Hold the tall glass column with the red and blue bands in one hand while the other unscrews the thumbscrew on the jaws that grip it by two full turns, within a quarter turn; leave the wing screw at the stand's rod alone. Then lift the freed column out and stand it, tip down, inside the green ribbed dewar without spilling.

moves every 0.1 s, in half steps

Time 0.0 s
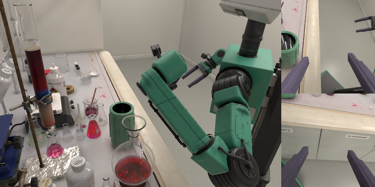C529 R570634518424564490477489597080e655631475 L523588413505563578588461526080e559602334

R502500501 L502498501
R502506501 L502504501
R502518501e500518500 L502518501e502520501
R500534500e500536500 L502536501e500536500
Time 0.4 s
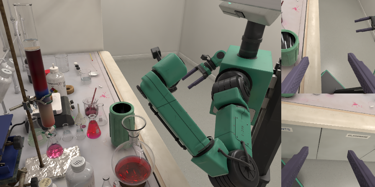C529 R571638518424564490477489597080e655633475 L524591413505563578588461526080e559603335

R500546500e501542498 L500546500e502544501
R500548500e500540494 L500546500e504544501
R502542501e501540498 L502542501e502542501
R502530501e500542508 L502530501e494534498
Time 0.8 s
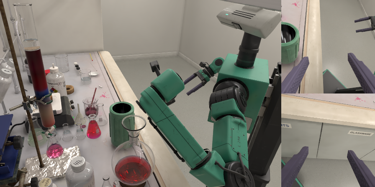C529 R570648518424564490477489597080e655642474 L523601413505563578588460526080e560613335

Re499528510 Le492518500
hold
hold
hold
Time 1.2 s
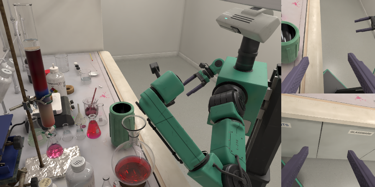C529 R570648518424564490477489597080e655645476 L523601413505563578588461526080e559615335

hold
L475496499497488503496
L445492496494474507489
L420490495493464510500
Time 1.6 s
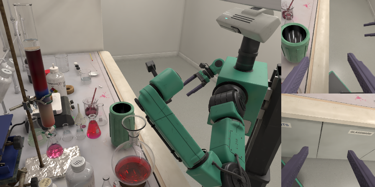C529 R570648518424564490477489597080e655645475 L515600413493565576585464538069e558614334

L404488493492456512482
L395484490490452514500
L391482489489448516493
L389482488489446516500
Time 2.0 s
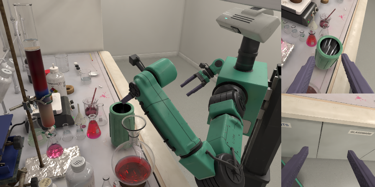C529 R570648518424564490477489597080e655645475 L492597411461568562568476569054e552606334

L389482488489446516492
L389482486489448516500
L390480484489448516492
L392480483489446516500
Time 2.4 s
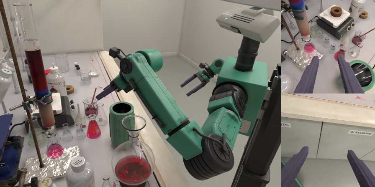C529 R570648518424564490478489597080e655645475 L467594408435567536538488592038e543593337

L394480483489446517493
L401480483489450516500
L411480484490454514496e454440549
L427482487492462512500
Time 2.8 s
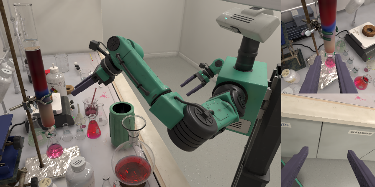C529 R570648518424564490478489597080e655645475 L446590405421561505505498600027e534579345

L445488490493470510500
L471492493496482507500
hold
hold
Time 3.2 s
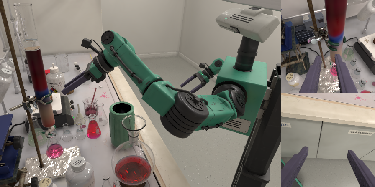C529 R570648519424564490477489597080e655645475 L440589404419558495494500600027e530574351

hold
L502498499
hold
hold
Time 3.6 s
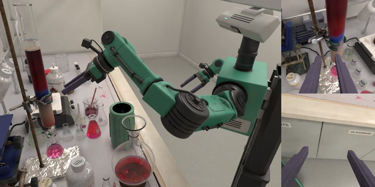C529 R570648518424564490477489597080e655645475 L440589404419558495494500600027e530574351

Le508482502
Le514468502
Le516464503
Le517464505
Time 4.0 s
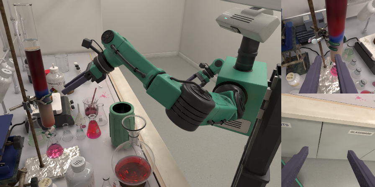C529 R570648518424564490477489597080e655645475 L440589404419558495494500600027e532568351

Le519462508
Le519458512
Le523454515
Le523454519
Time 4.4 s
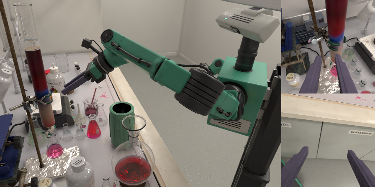C529 R570648518424564490477489597080e655645476 L440589404419558495494500600027e537559354

Le525452522
Le525452528
Le526454533
L502498499e519468527
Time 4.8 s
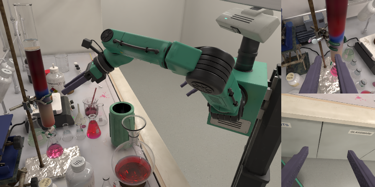C529 R570648518424564490477489597080e655645475 L440589404419558495494500600027e543549359

hold
hold
hold
R501476498498490501500 L492522491499502502500e487518486
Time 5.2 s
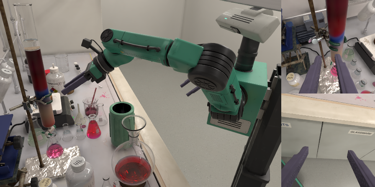C529 R570648518424564489476489597080e655645476 L440589404419558495494500600027e544547361

R499448498494480505500 L482546484499504504500e480530477
R492428498492472506500 L472562481501506504500
R491414495489466507497e485482621 L469570478501506504500
R491406495488462507500e494458627 L468576476498506506500
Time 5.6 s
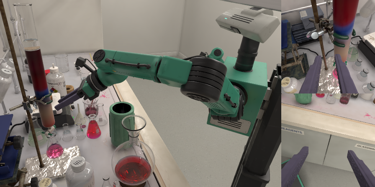C529 R569631518426559467455494589078e652644497 L433604399417555499498500600027e539554357

R492402493488460507496e494440619 L468576474500506506500
R492400491487460509500e481438605 L470574474500508506500
R493400489487462509500 L469574472500508506500
R487398486487462509500 L466574473500508506500
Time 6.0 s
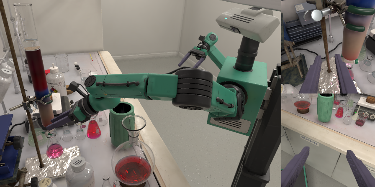C529 R567609516438552442431499572076e649630521 L426621394414552503504500600027e534560356

R481398480486462511497 L468574476500508506500
R470402468487466509500 L466570482501508504500
R459410455489472509500 L464562487501510504500
R449424441491480508500 L464552496499512502500
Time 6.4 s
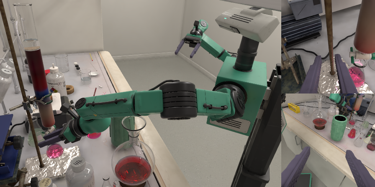C529 R559589509452544424415499553073e642611535 L417636391413549510511500599027e527569358

R439440430492490506500 L466546502500514500500
R435458424492498506500 L466538509500514500500
R431474421494506505496e500382494 L465528513500514500500
R428490420497512503500e484400489 L468518518500514500500
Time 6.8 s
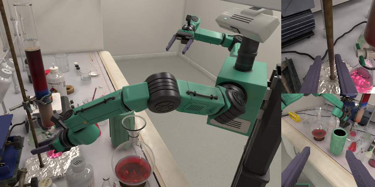C529 R544581492452541422415499553072e643583537 L409645393415550519522500598027e519571372

R426500420498516501500e474418488 L473514519500512500473
R426504420499518502500e462428487 L486510511500506500500
R429506416499518502500 L498502501500502500500
R429508415500518500500
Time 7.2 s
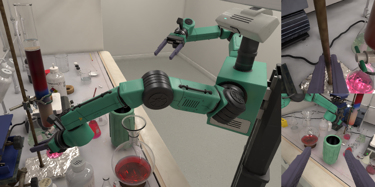C529 R528582474443541429422500562069e634566534 L407646395416550522526501597010e515574381

R428508418500518500500
R433508424500518500497
R439508430499518502500
R452506444499514502500
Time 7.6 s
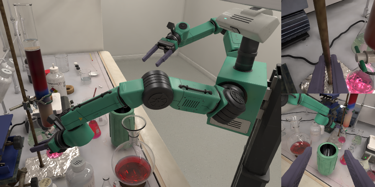C529 R513584458436543436430500571066e620554529 L407646395416550522526501597010e515574381

R468502461499510502500
R483500480
hold
hold
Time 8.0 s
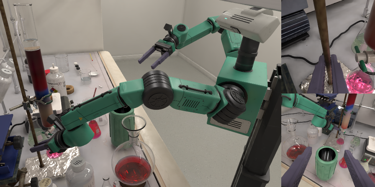C529 R509584455433542438432500573066e614552526 L407646395416550522526501597010e515574382

hold
R500500500
hold
R507504504498500499500 L502500507502502501500
R517510511496500499500 L503500518502508499500e499504498
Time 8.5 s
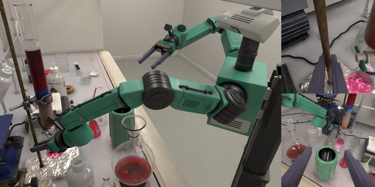C529 R510585455433542438432500573066e614553527 L407646395416550522526501596010e515574381

R527518521496498499500 L507500531501514498500
R533524529494496498500 L511500547502520501500
R539528537492496500500 L517500563502524501500e498508491
R546528543490496499500 L522500567502528499500e499510489
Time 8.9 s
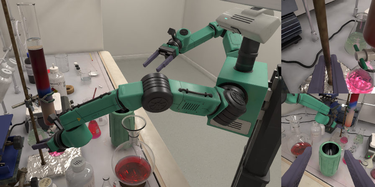C529 R516590459435539435431503572066e621560533 L407646399420550532538501593010e515574380

R548530541490496497500 L530500561502528499500e503506484
R548530535492494498500 L539500551502524499500e504500478
R547528531492494498500 L546500536502520499500
R547528531492496498500 L550502527502516499500
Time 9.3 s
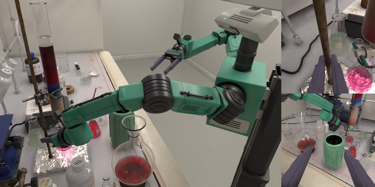C529 R525596467438535430428509569066e632571537 L412646408426550545552501585011e516574376

R549528533492496498500 L554502522502514499500
R551528534492496500500 L556502521502512499500
R551526534492494500500 L558502517501512498500
R550526529492494498500 L556502516501510498500
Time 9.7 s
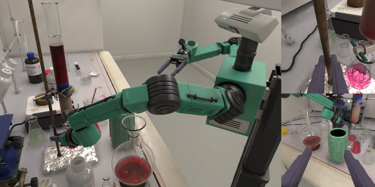C529 R534602472439531427427513567066e642589538 L420646411429550550558501581011e520571369

R548528529492494498500e518642480 L552502515501510498500
R545530532495496496500e526610468 L548502514501510498500
R543528531495498496500e525568466 L545502511501508498500
R538522526495498496500e523544471 L541502510501506498500
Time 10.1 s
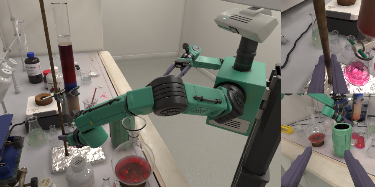C529 R543609478442527423424518563066e647615531 L428646412432550554563501578011e523569364

R530514519 L533502510502506499500
R517506511498498499500 L524502509
hold
L513502506501502498500
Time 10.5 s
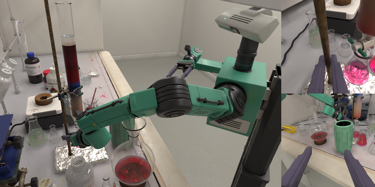C529 R546611481443526422424520562066e649619528 L431646412433550555564501577010e524569363

hold
hold
hold
hold
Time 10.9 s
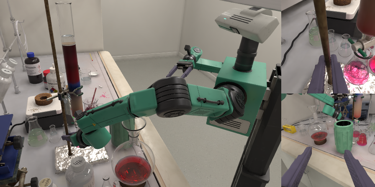C529 R546611481444526422424520562066e649619529 L431646412433550555564501577010e524569363

R508496502
R510496503
hold
hold
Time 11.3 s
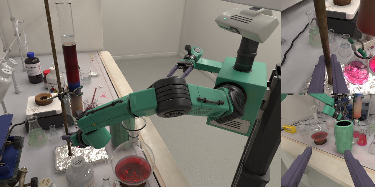C529 R547611481443526422424520562066e650619528 L431646412433550555564501577010e524569363

hold
R481492494500504508500 L508500502501502498517
R454484486497508518500 L502500499
R431478480495512524500
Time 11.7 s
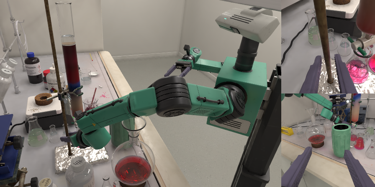C529 R542609479440522423424516563066e647618530 L431647412434550556565500576027e523569363

R416476475496516526500e442508520 L500492500500502500500
R409474469498518522500e421528512 L502476494493508504500
R409472463497516518500 L506458485487516509500
R413472456499516512500 L514438481481526513500
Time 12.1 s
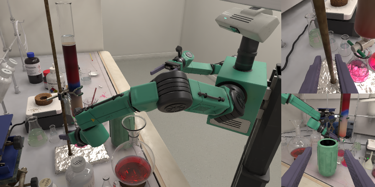C529 R522604473429510430430506571066e631622534 L431642411436551557569506572027e525565364

R417472450502514507500 L518424476476532518500
R417472448503514505500 L527414472476534524500
R417472448503514503500 L536412469478532531497
R418472447502512501500 L549414469482526539500
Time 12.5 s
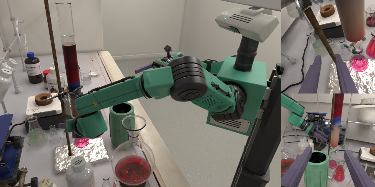C529 R503599462423508437437502578066e607618535 L436625405441550563581531551026e533555362

R418472445502512499500 L558416471489522545500
R418472445505514497500 L556424479492520548500
R418472445505514497500 L548432487494520550500e562514445
R418472447503512497500 L532444499494520550500e538526455
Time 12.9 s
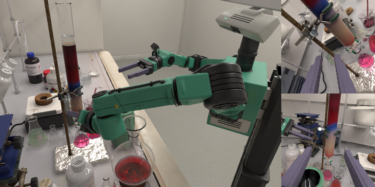C529 R484593450418510444444501583066e585611528 L447608399436533569570561536024e549554348

R417474448503512497500 L514452510494520548500e517534465
R417474448503514497500 L501460517495518546500e498540472
R421476450502512499500 L496468520496516543500e489546474
R428480454502510499500 L495476515496514534500
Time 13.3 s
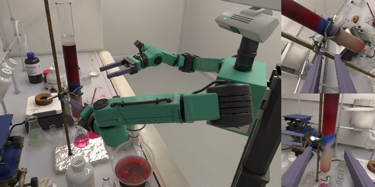C529 R466588439414513451451501587066e568604514 L448600402437514577549583525024e551562342

R437484460 L499480512496510526500
R451490469500504500500 L502486507498504514500
R464494479
R482496491
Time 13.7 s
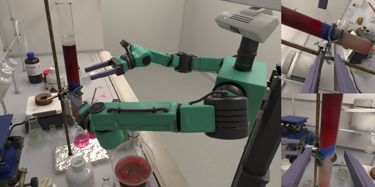C529 R453586431412515454454500589066e561599501 L447598403440507579540589522024e550566340

hold
hold
hold
hold
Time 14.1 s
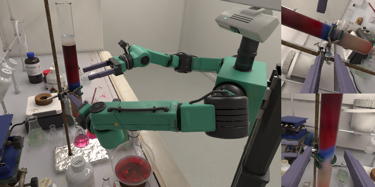C529 R452586431412514454454500589066e561599500 L447597403440508579540589522024e550566340

L506498502
R504498501
L506496500
hold
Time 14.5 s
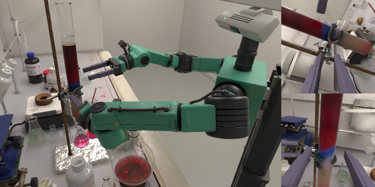C529 R452586431412514454454500589066e561599500 L447597403440508579540589522024e550566340

hold
hold
R486498492 L500500508
R470498481 L494500515499502502500
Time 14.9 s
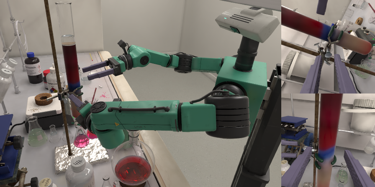C529 R451586431412514454454500589066e560598498 L447597404440507579540589522024e550566340

R462498474 L489500516e479504508
R459496475 L490500514e480500511
R464496479 L493498517502500499500e482500511
R475496484501500502460 L494498519e480502511
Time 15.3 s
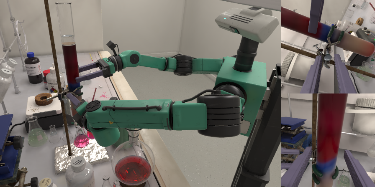C529 R441586425413515454453501588066e557595484 L444598407440507580540589522024e546566342

R490498493501502502460 L495498517500502500500
R501498498499502502460 L496498513
R506498502499500502460 L498498508
R505498504500500500490
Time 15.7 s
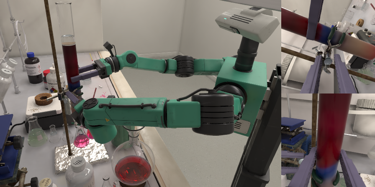C529 R439586424412514454454500589045e557594479 L443598410441507581541589522024e543567343

R505498504500500500490
R505498504500500500490
hold
hold
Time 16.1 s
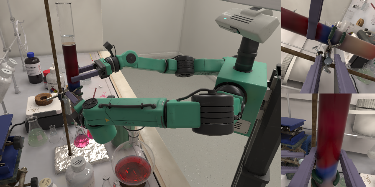C529 R439586424412514454454500589045e557594479 L442598410441507581540589522024e543567343

hold
hold
hold
L503498503
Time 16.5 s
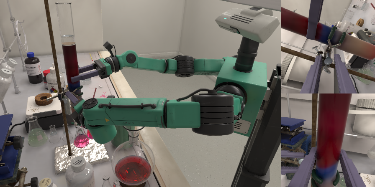C529 R439586424412514454454500589045e557594479 L442598410441507581540589522024e543567343

L505498506
hold
hold
hold
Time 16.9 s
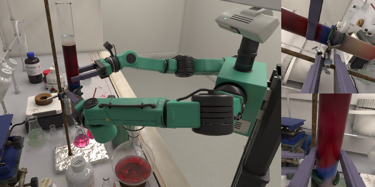C529 R439586424412514454454500589045e557594479 L443598410441507581541589522024e543567343

L502496501500500500476
L501496498502500494500
L501496498518500466500
L502496501532500443500
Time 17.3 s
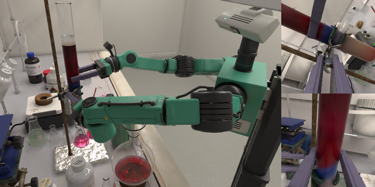C529 R439586424412514454454500589045e557594479 L442598410442509581550582527018e543565345

L502494501525498457500
R505492504499500502500 L502496501509498484506
hold
hold
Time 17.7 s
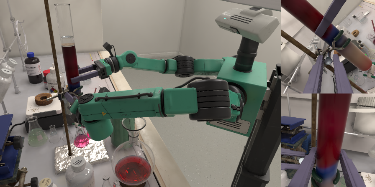C529 R439587424413515454454501589045e557594479 L442598409444512582565568535024e542561348

hold
L506498502498500508500
L506498502480500538500
L506500502460500572500
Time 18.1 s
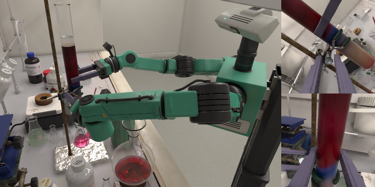C529 R439587424413515454453501589045e557594479 L442598409443511582561572533024e542563346

L507502504451500588500e507548469
L507502504448500591500e502552473
L506502502448500591500e497550480
L504502501449500589490
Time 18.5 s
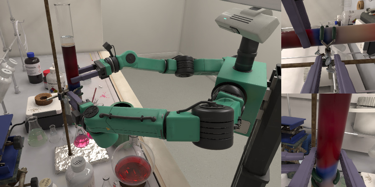C529 R439587424413516454454500589045e557594479 L442599410439499580493600496024e544574340

L504502501451500590500
L504502501452500584500
L504500501470500554500
L506498502488500519486
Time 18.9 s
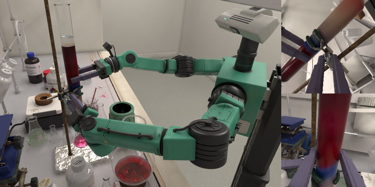C529 R439587424413516454454500589045e557594479 L442600410443490581441575468014e542584338

R507490504
L504500501504500493500
L504498501522500461500
L504496501540500426500
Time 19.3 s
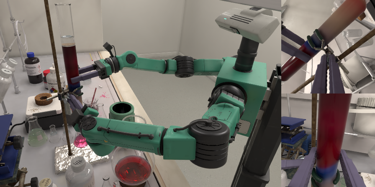C529 R439587424412515454454500589045e557595479 L442599410443490581444578471003e543582338

L504494501549498410500
L504494499550500408500
L502494499550500408500
L502492499550498408500
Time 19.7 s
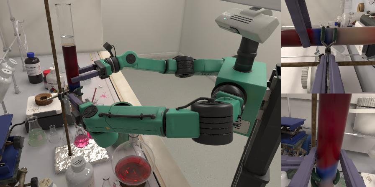C529 R439587424412515454453501589045e557595479 L442598410440502580514599507003e543569342

L501492498550498408500
L501492498548498414500
L502494499530498446500
L502496499510498480520
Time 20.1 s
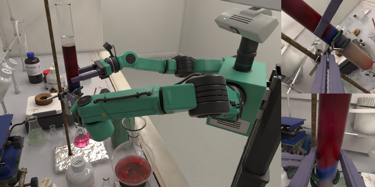C529 R439587424413515454453501588045e557595479 L442598410444511582563569534003e541560350

hold
hold
hold
L505496504496500505500
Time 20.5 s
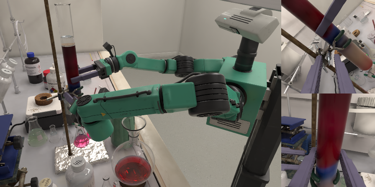C529 R439587424412515454454500589045e557594479 L442598409444511582565568535023e541559350

L505498504479500537500
L505500504460500572500
L508502502451500588500
L508502502448500591500
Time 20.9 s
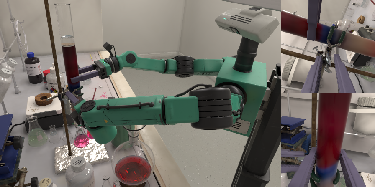C529 R439587424413515454453500589045e557595479 L442598409440505580527595515023e543566344

L505502504448500591500
L504502501449500589500
L504502501449500589500
L504500501452500584500
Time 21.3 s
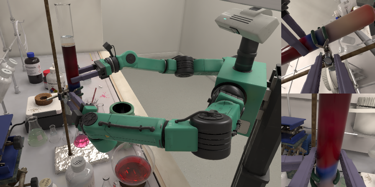C529 R439587424413515454454500589045e557594479 L442599409441493580460589478023e543579338

L504500501472500554500
L506500502490500520477
hold
hold
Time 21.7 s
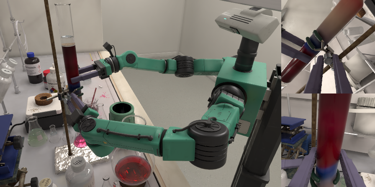C529 R439587424412515454454500589045e557595479 L442599410443489582440573468018e542584338

hold
L504500501502500492500
L504498501520500460500
L506496502540500426500
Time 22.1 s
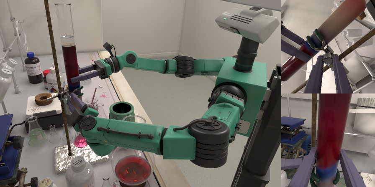C529 R439587424412515454454500589045e557595479 L442599410442491581449582473018e543582338

L506496502549500410500
L504494499550500408500
L504494499549500410500
L502492499549498410500
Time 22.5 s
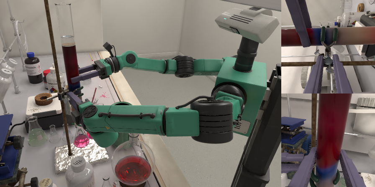C529 R439587424413515454453501588045e557595479 L442598410440502580514599508018e543569342

L502492499550498408500
L502492499548500416500
L502494499530500448500
hold
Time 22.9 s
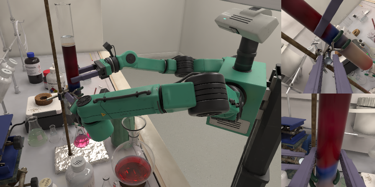C529 R439587424413515454453501588045e557594479 L442598410444511582564568534018e541559350

hold
hold
L504496499499498502510
L504496499499498502506
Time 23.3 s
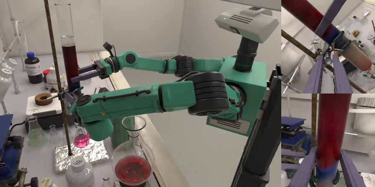C529 R439587424413515454453500589045e557594479 L442598410444512582565567535018e541559350

hold
L504496501
hold
hold
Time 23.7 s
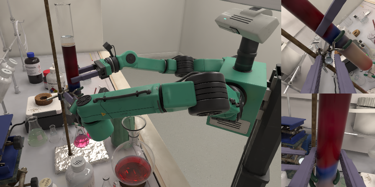C529 R439587424412515454454500589045e557594479 L442598409444511582565568535024e541559350

L506498502488500519500
L508500502468500557500e507534469
L508500502455502583500e511554455
L506500502449502589500
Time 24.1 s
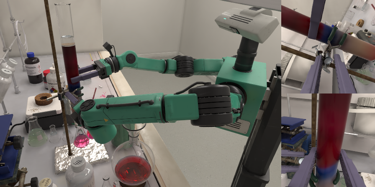C529 R439587424413515454453500589045e557594479 L442598409441506580535592519024e543565345

L506502502449500589500
L505502504450500592500
L503502503450500592490
L504502501448500591500
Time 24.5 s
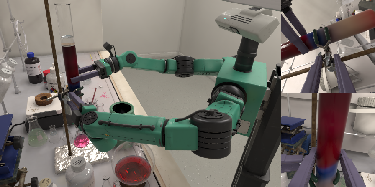C529 R439587424412515454454500589045e557594479 L442599410440495580476596487024e543579339

L504500501461500570500
L506498502482500534500
L506498502495498509486
hold
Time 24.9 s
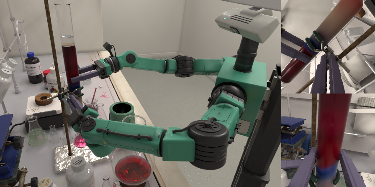C529 R439587424413515454454500589045e557595479 L442599410444489582440573468004e542584338

hold
hold
L504500501511500478500
L504498501532500443500
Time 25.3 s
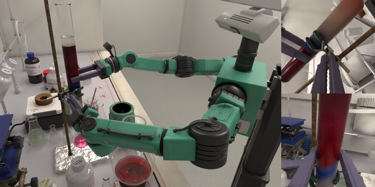C529 R439587424412515454454500589045e557595479 L442599410442490581444578470003e543583338

L504496501546500416500
L504494499550500408500
L504494499550500408500
L502494499552500409500
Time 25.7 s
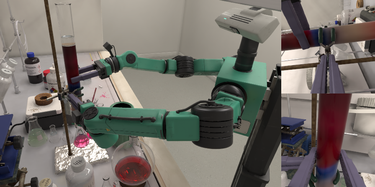C529 R439587424412515454453501589045e557595479 L442599410440501580505600502003e543571341

L502492499552500407500
L501492498551500406500
L502494499540498428500
L502494499518498466500
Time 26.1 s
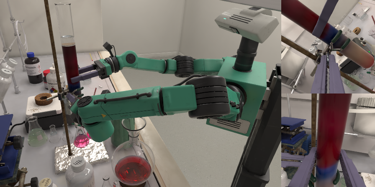C529 R439587424413515454453501588045e557595479 L442598410444511582562571533003e541560349

L502496499505498491520
L502496499501498498500
hold
L504496501
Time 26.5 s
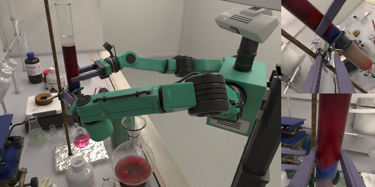C529 R439587424412515454454500589045e557594479 L442598409444511582565568535023e541559350

hold
hold
L506498502488500519500
L506500502468500557500
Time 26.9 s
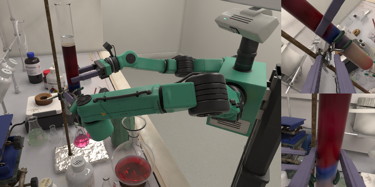C529 R439587424413515454453500589045e557594479 L442598409443511582561573532023e541560349

L508502502455500583500
L508502502451500590500
L506502502448500591500
L503502503448500591500
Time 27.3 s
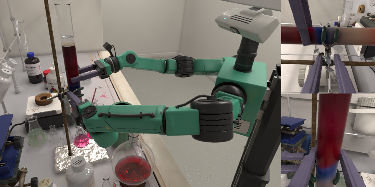C529 R439587424412515454454500589045e557594479 L442599409439500579501600501023e543571341

L504502501449500589500
L504500501449500589500
L506500502461500570500
L506498502482500534500
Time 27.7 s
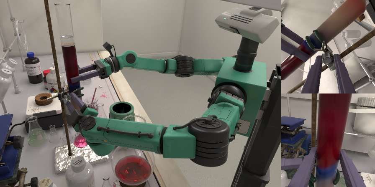C529 R439587424413515454454500589045e557594479 L442600409443490581444577469023e542583338

L506498502495500509477
hold
hold
hold
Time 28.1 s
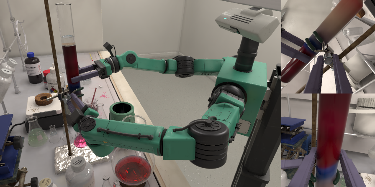C529 R439587424412515454454500589045e557595479 L442599410443489582440573468018e542583338

L504500501511500478500
L504498501532500443500
L504496501545500417500
L504494499549500410500e504448514
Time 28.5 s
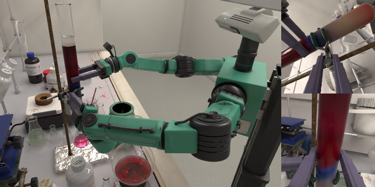C529 R439587424412515454454500589045e557595479 L442599410441495580471595485018e543577339

L504494499550498408500
L502494499550498408500
L502492499552500409500
L501492498552498409500
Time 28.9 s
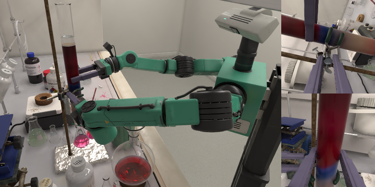C529 R439587424412515454453501589045e557595479 L442598410441507581539590520018e543564345

L501492498540498428500
L502494499518498466500
L502494499505498491510
L502496499502498499506
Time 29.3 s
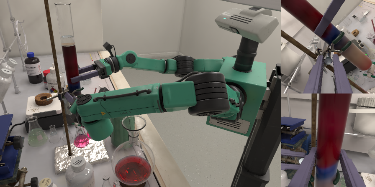C529 R439587424413515454453501589045e557594479 L442598410444512582565568534018e541559350

hold
hold
L505496504
hold
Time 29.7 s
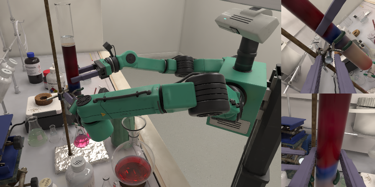C529 R439587424413515454453500589045e557594479 L442598409444511582565568535024e541559350

L505498504487500521500
L506500502468500557500
L508500502455500583500
L508502502449500589500e508562459
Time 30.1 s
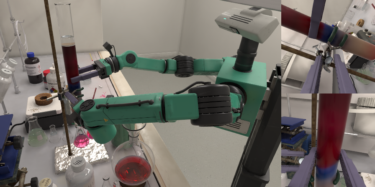C529 R439587424413515454453500589045e557594479 L442598409440506580535592519024e543565345

L506502502449500589500
L504500501449500589500
L503502503448500591490
L503502503448500591500
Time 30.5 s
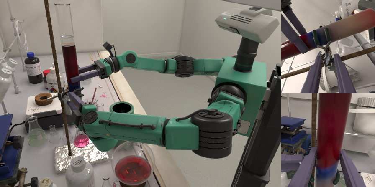C529 R439587424412515454454500589045e557594479 L442599409440494580468593482024e543579338

L504500501461500570500
L506500502482500534500
L506498502495500509486
hold
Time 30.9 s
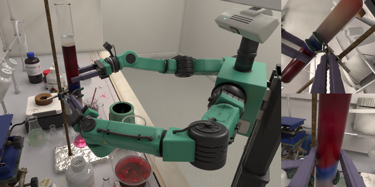C529 R439586424412515454454500589045e557595479 L442599410443489582440573468003e542584338

hold
hold
L502498499511500478500
L504498499532500443500
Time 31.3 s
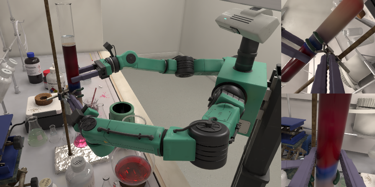C529 R439587424412515454454500589045e557595479 L442599410443490581444578471003e542583338

L504496499545500417500
L504494499550500408500
L502494499551500406500
L502494499550498408500
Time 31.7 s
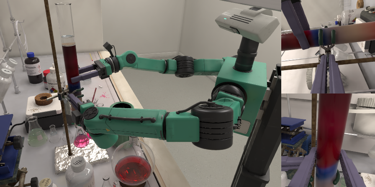C529 R439587424412515454454500589045e557595479 L442598410440501580505600503003e543571341

L501492496550498408500
L501492496551498406500
L501494498540498428500
L501494498518498466500
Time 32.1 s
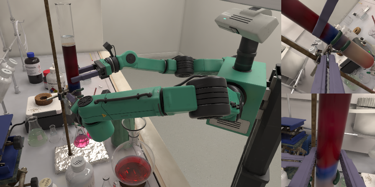C529 R439587424413515454453501588045e557595479 L442598410443510582559575531003e541560349

hold
L502496499501498498500
hold
hold
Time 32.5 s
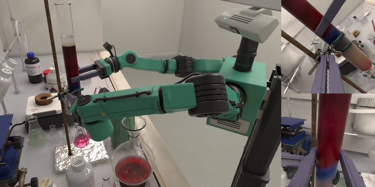C529 R439587424412515454453500589045e557595479 L442598410444511582565568535003e541560350

L504498501500500500500
hold
hold
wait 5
L504498501500500500520
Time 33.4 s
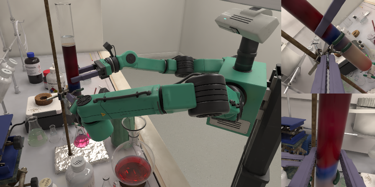C529 R439587424412515454454500589045e557595479 L442598410444511582565568535003e541560350

hold
hold
hold
L505496504495500509500
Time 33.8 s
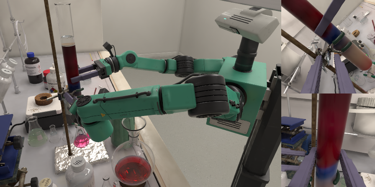C529 R439587424412515454454500589045e557594479 L442598409444511582564569534023e541560350

L506498502477498541500
L506500500458498573500
L506500500449500587500
L506500502449502589500
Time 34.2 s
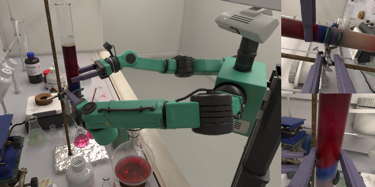C529 R439587424412515454454500589045e557594479 L442598409440503580517598509023e543567343

L504502501450502592500
L504502501450500592500
L504502501451500590500
L504500501453500582500
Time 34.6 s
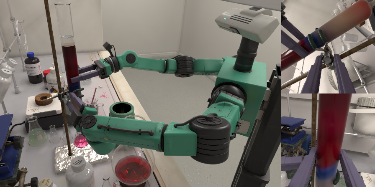C529 R439587424412515454454500589045e557594479 L442599409442491581451584474024e543580338

L506500502471500550500
L506498502491498516476
hold
hold
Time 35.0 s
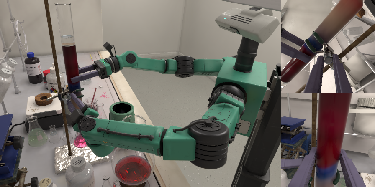C529 R439587424412515454454500589045e557595479 L442599409443489581440573468018e542583338

hold
L504502501505500491500
L504500501523500457500
L504498501541500425500
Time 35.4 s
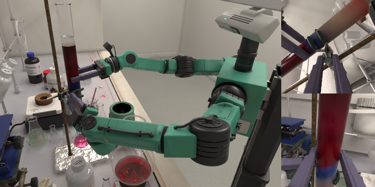C529 R439587424412515454454500589045e557595479 L442599409441492581457588478018e543581338

L504496501547500410500
L504494499550500408500
L504494499550500408500
L502492499550498408500
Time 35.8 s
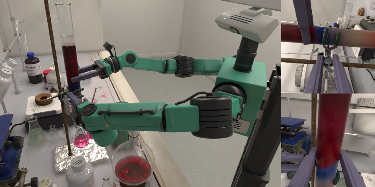C529 R439587424413515454453501588045e557595479 L442598409440505580524596512018e543568343

L502492499550498408500
L502492499547498418500
L502492501529498450500
L502494501511498483510
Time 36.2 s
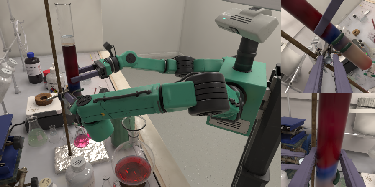C529 R439587424413515454453501588045e557594479 L442598409444512582564569534018e541559350

L502494501503500497506
hold
hold
L506496502495498509500
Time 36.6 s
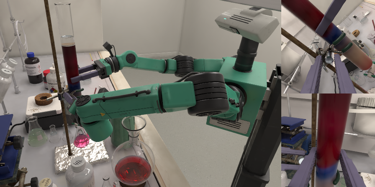C529 R439587424412515454454500589045e557594479 L442598409444511582564568535024e541559350

L506498502477500541500e507524475
L508502502458500573500
L508502502451500588500
L506502502450500592500
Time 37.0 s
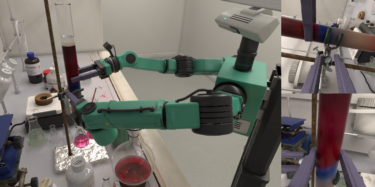C529 R439587424412515454454500589045e557594479 L442598409440503580517598510024e543567343

L505502504448500591500
L505502504448500591490
L504500501448500591500
L504500501453500582500
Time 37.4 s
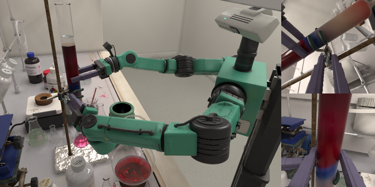C529 R439587424412515454454500589045e557594479 L442599409442491581451583474014e543580338

L506500502473500548500
L504498501491500516486
hold
L502500499505498489500
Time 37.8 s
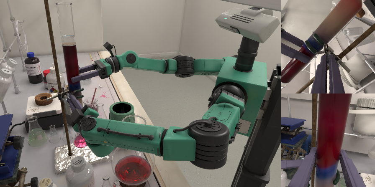C529 R439586424412514454454500589045e557595479 L442599409443489582440574468003e542584338

L502498499523500457500
L504496499541500425500
L504496499549498410500
L502494499552498409500
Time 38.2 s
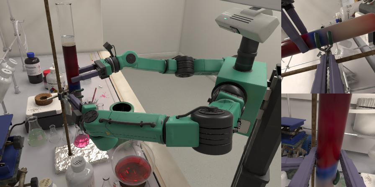C529 R439587424412515454454500589045e557595479 L442599410440498580489599494003e543575339

L502494499552500407500
L502492499552500407500
L501492498550498408500
L501492498545498417500
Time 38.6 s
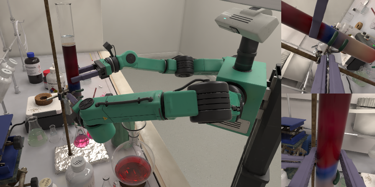C529 R439587424413515454453501588045e557594479 L442598410443510582554579528003e542562347

L501494498527498450500
L501494498509498482520
hold
hold
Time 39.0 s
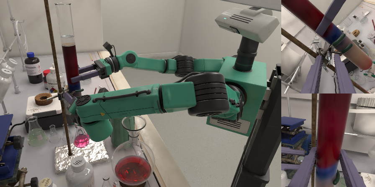C529 R439587424412515454454500589045e557594479 L442598409444512582565568534023e541559350

hold
L505498504495500509500
L507500504477500541500
L508500502460500574500
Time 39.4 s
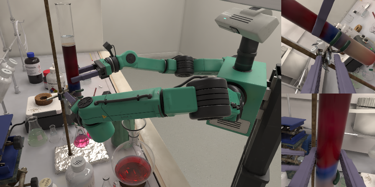C529 R439587424413515454453500588045e557594479 L442598409442509581548584526023e542561348

L506502502451500588500e511560457
L506502502448500591500
L506502502448500591500
L506502502451500590500
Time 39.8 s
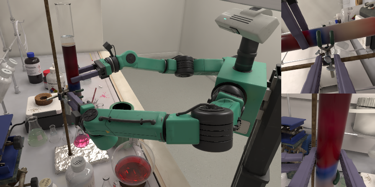C529 R439587424412515454454500589045e557594479 L442599409439499580491599495023e544574340

L503502503451500590500
L504500501453500582500
L506500502471500550500
L506500502491500516477
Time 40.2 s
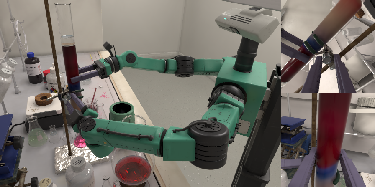C529 R439587424412515454454500589045e557594479 L442600409443489582440573468024e542584338

hold
hold
hold
L502500499503498490500
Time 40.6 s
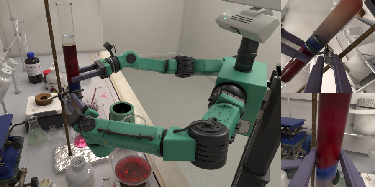C529 R439586424412514454454500589045e557595479 L442599409443489582440574469018e542584338

L502498499523500457500
L504496501541500425500
L502496499549498410500
L502494499550498408500
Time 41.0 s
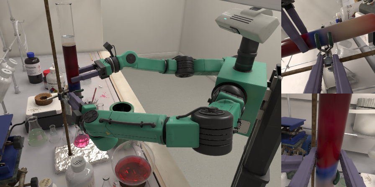C529 R439586424412514454454500589045e557595479 L442599409440498580490599495018e543576339

L502494499550500408500
L501492498552498409500
L501492498552498409500
L501492498545498417500
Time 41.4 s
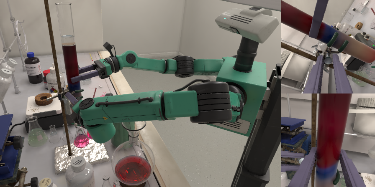C529 R439587424412515454453501589045e557595479 L442598409443510582554579528018e542563347

L501494498527498450500
hold
hold
L504498501500500500500
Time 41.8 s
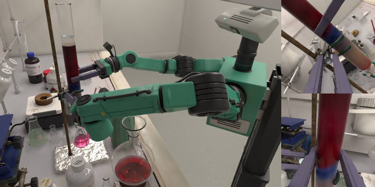C529 R439587424412515454453500589045e557594479 L442598409445512582565568534018e541559350

hold
hold
hold
hold
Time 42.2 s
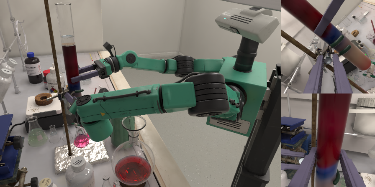C529 R439587424412515454454500589045e557594479 L442598409445512583565568534018e541559350

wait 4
L504498501500500500510
L504498501500500500508
hold
hold
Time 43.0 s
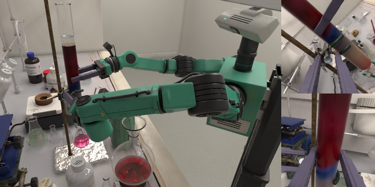C529 R439587424412515454454500589045e557594479 L442598409445512583565568534028e541560350

R505490504 L509494498
R508482502 L518492480500498500500
R508472502 L528496462500496494500
R508466502501500504500 L531514459500492479500
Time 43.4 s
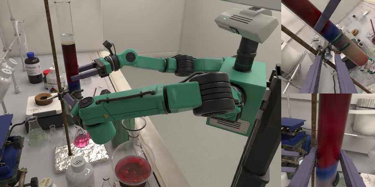C529 R439585424413515454454501589045e557593478 L445598405444513582566567535026e544558349

R510464501 L524536468498488466500
R513470500 L508558486496484457500
R518478497 L491576502495482453500
R521478498499500502500e501488519 L475588515496482451500
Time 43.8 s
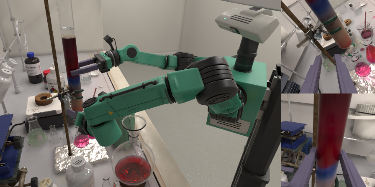C529 R440579423412514454454499589045e557590479 L446610400442533574579545542026e543552356

R523480500 L466592523497482453500e432516555
R526478504 L464592525498480456500e433528551
R529476507 L466584523501476461500e438534548
R533472510 L472572525508470473500e455536526
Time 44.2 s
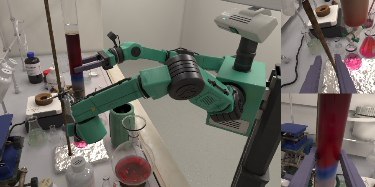C529 R444576424412514454454499589045e558588486 L437631405446553566583517554026e529557367

R536470513499498502500 L476558526513466485500e471536508
R540464514499496502500 L479546523515462492500
R543460517499494502500 L484536520514464496500
R544456521499492502500 L489528516511472499500
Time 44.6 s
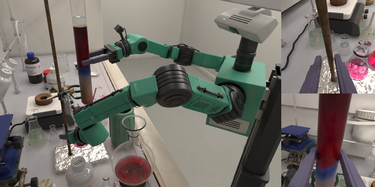C529 R451570427413514452452499587045e559586494 L431643411435552556567503574026e524564367

R550456521499488502500 L493518510508480500500
R563468519499486502500 L499506504504490499500
R573480515499484502500
R578486512499484502500
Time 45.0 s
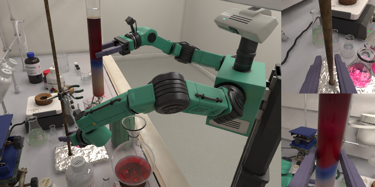C529 R463565430418515444443499582045e563587505 L429646412431551552560500580026e523567365

R576488512498484501500
R568492510498484501500
R558492507499486502500
R550492506499490502500
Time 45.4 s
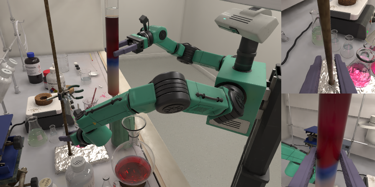C529 R477564432425514435434499576045e568591514 L430646412431551552560500580026e523567365

R542490506499490502500
R536490506500492500500
R527490506498494499500
R516492503
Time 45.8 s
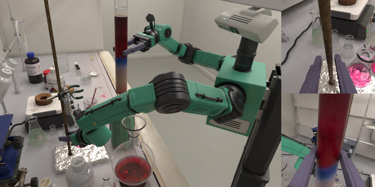C529 R484563433429515431430499572045e570593517 L430646412431551552560500580026e523567365

L504496501
R504496501499500502500
hold
hold
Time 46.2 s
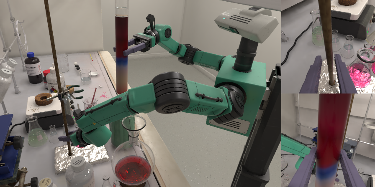C529 R484563433429514431430499571045e570594518 L429646412431551552560500580026e523567365

hold
R508492500 L506494500
R508492500
L506496500
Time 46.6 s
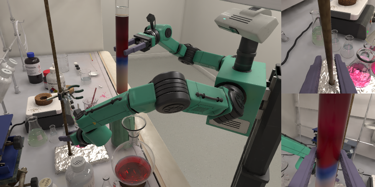C529 R485563433429514431430499571045e570593518 L430646412431551552560500580026e524567365

R506494502
hold
hold
R506504502
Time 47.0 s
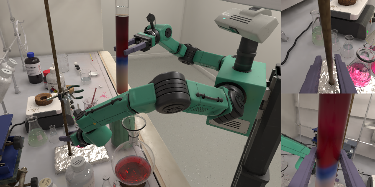C529 R484563433429514431430499571045e570593518 L430646412431551552560500580026e524567365

R504518501
R504532501
R504542501
R506546500
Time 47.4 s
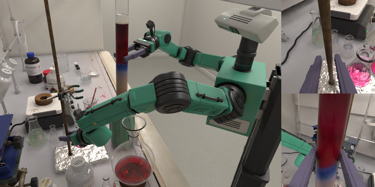C529 R484570433429514431430499571045e571598519 L430646412431551552560500580026e524567365

R506548502
R506554500
R506558500
R506566502
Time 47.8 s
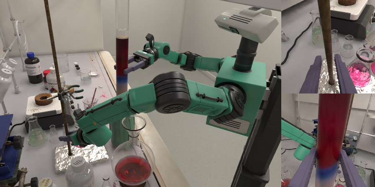C529 R484583433429514431430499571045e574605520 L430646412431551552560500580026e524567365

R506572502
R504570501
R504564499
R506550500
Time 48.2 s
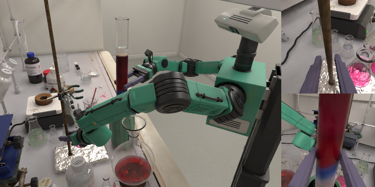C529 R484599433429514431430499571045e577615520 L430646412431551552560500580026e524567365

R506536500
R506526500
R506520502
R506514502
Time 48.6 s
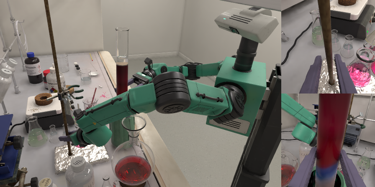C529 R484607433429514431430499571045e579619520 L430646412431551552560500580026e524567365

R504510501
R503508497500500500500
R500502494503500497500
R495502488506500495500
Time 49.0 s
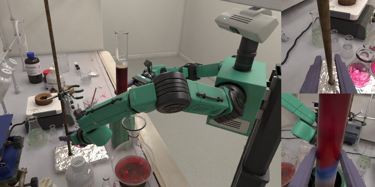C529 R484609433429515431430498571045e579619519 L430646412431551552560500580026e524567365

R489502486506500493500
R491502489504500493500
R494502492504500495500
R499502496
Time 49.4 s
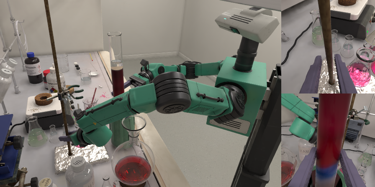C529 R481610430430521432430498571045e575616517 L430646412431551552560500580026e524567365

R502502499501500498500
hold
hold
R504496501500500500500
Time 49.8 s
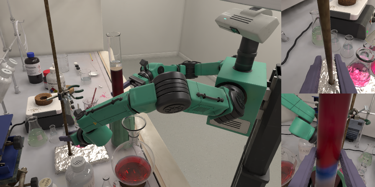C529 R481610430430522432430498571045e575615517 L430646412431551552560500580026e524567365

hold
hold
hold
hold
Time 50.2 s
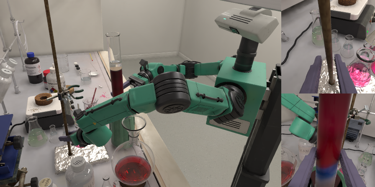C529 R481610429430522432430499571045e575615517 L430646412431551552560500580026e524567365

hold
hold
hold
hold
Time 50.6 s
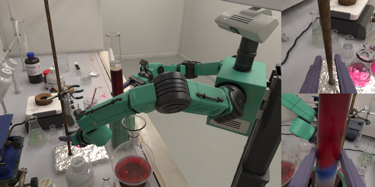C529 R481610429430522432430498571045e575615517 L430646412431551552560500580026e524567365

R504498501500500500510 L503496503499498502474
R504498501500500500531 L504498507
hold
hold
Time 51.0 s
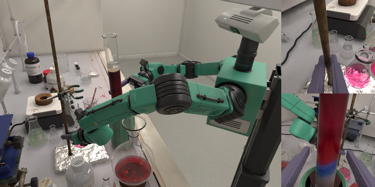C529 R481609430430522432430499571076e575615517 L430646413430550551559501581010e524568364

hold
R506498502500500500504 L502498501
R520498516 L493498496
R536496534 L483498493
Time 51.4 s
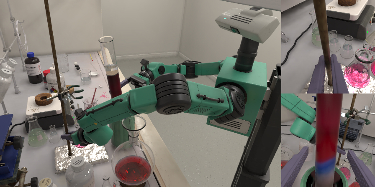C529 R483609431430522432430498571080e576615518 L430646413430550551560501580010e523568365

R547492547 L470498487500496500500
R549490552 L460498482502492501500
R551486553501500498500 L450496473502490501500
R552478551 L445494467502488501500
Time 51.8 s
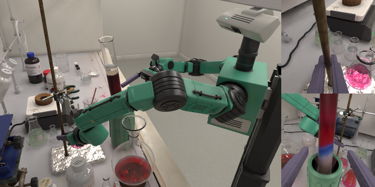C529 R494607443430522432430498572080e587615528 L425646411429551549557501582011e520569370

R554470549 L449492462502486501500
R557466548 L454490459502484501500
R549470539 L459488457502484501500
R538476528 L461488455502482501500e490516512
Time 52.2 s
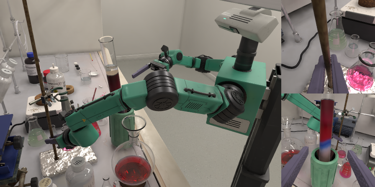C529 R505601454430522432430499572080e600613536 L415647406425551542549501587011e517572375

R522486511 L465488456501482502500e493514508
L468488459501484502500
L475488465504488501500
L481488472502490501500
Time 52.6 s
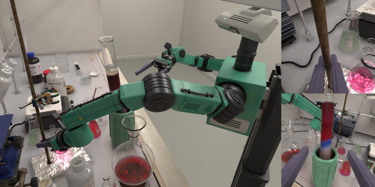C529 R508599456430522432430499571080e603612537 L409647400421551535541501591011e516574377

L488488478
hold
hold
L499490489
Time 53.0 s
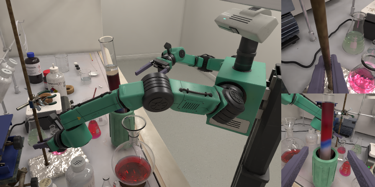C529 R508599456430522432430499571080e603612537 L408646399421551533539501592011e516575378

L500490492501498502500
hold
R503500497
R501500496
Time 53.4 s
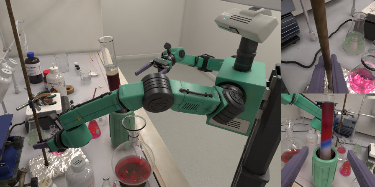C529 R508599456430523432430499571080e603613537 L408646399420551533539501592011e516575378

hold
hold
R503498497
hold
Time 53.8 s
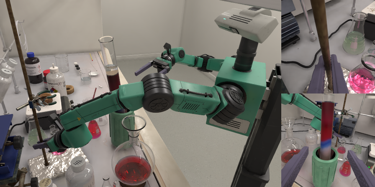C529 R507600456430523432430499571080e603613537 L408646399420551533538501592011e516575378

L502492494502498501516
L502494499
L506498502
L505500504
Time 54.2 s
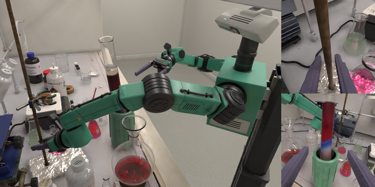C529 R507599455430523432430499571080e603613537 L408646398420550532538500593027e516574378

L508494502499500498500
L522480496498500493500
L540464485497500491503e523446500
L554448474498502493500e533438481
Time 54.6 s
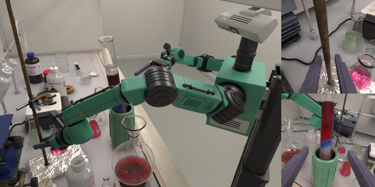C529 R507600456430523432430499571080e603613537 L412643397422554532538500593027e518568378

L560438468500508500508
L563432464505516506500
L563428464507520511506
L562428466509522513500
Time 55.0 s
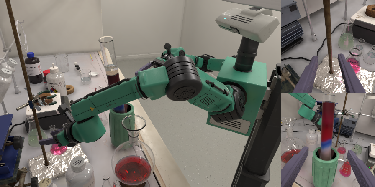C529 R508599455430523432430499571080e603613537 L425628390424550541547499588041e531557364

L563428469508524515505
L565428471508524515500
L560434472507522512500
L549446477505518510500
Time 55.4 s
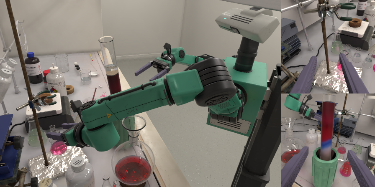C529 R507599455430523432430499571080e603613536 L437613382427539556561500580046e544553353

L534462485504512507500e529500479
L518482495
L506494500500502500503
hold
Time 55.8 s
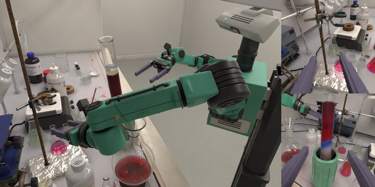C529 R507599455430523432430499571080e603613536 L442609380429536560565500576046e548553351

hold
L504498501
hold
hold
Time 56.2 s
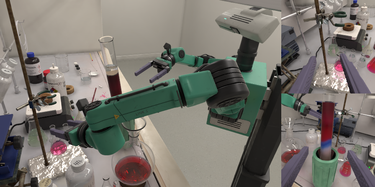C529 R507599455430523432430499571080e603613536 L442609380429536560565500576049e548553351

hold
hold
hold
hold
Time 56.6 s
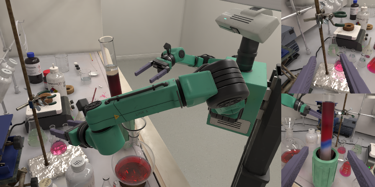C529 R507599455430523432430499571080e603613536 L441609380429536560565500576049e548553351

L502498501
hold
L502498501
hold
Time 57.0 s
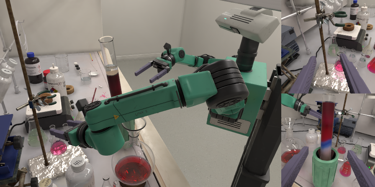C529 R507599455430523432430499571080e603613536 L441609380429536560565500576049e548553351

hold
hold
hold
hold
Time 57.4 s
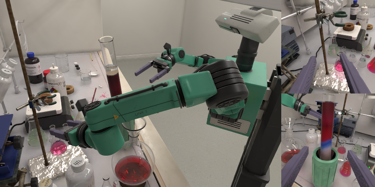C529 R507599455430523432430499571080e603613536 L441609380429536560565500576049e548553351

hold
hold
hold
hold
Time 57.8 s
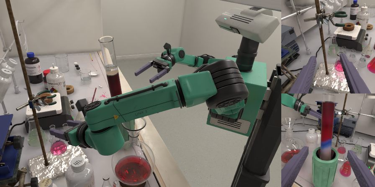C529 R507599455430523432430499571080e603613536 L441609380429536560565500576049e548553351

hold
hold
hold
hold
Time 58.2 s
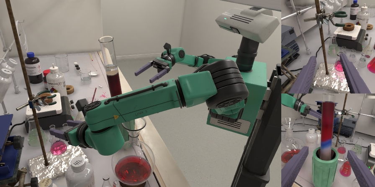C529 R507599455430523432430499571080e603613536 L441609380429536560565500576049e548553351

hold
hold
hold
hold
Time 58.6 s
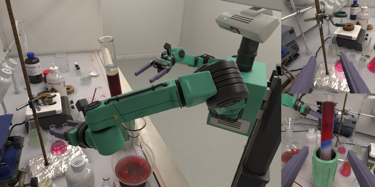C529 R507599455430523432430499571080e603613536 L441609380429536560565500576049e548553351

done
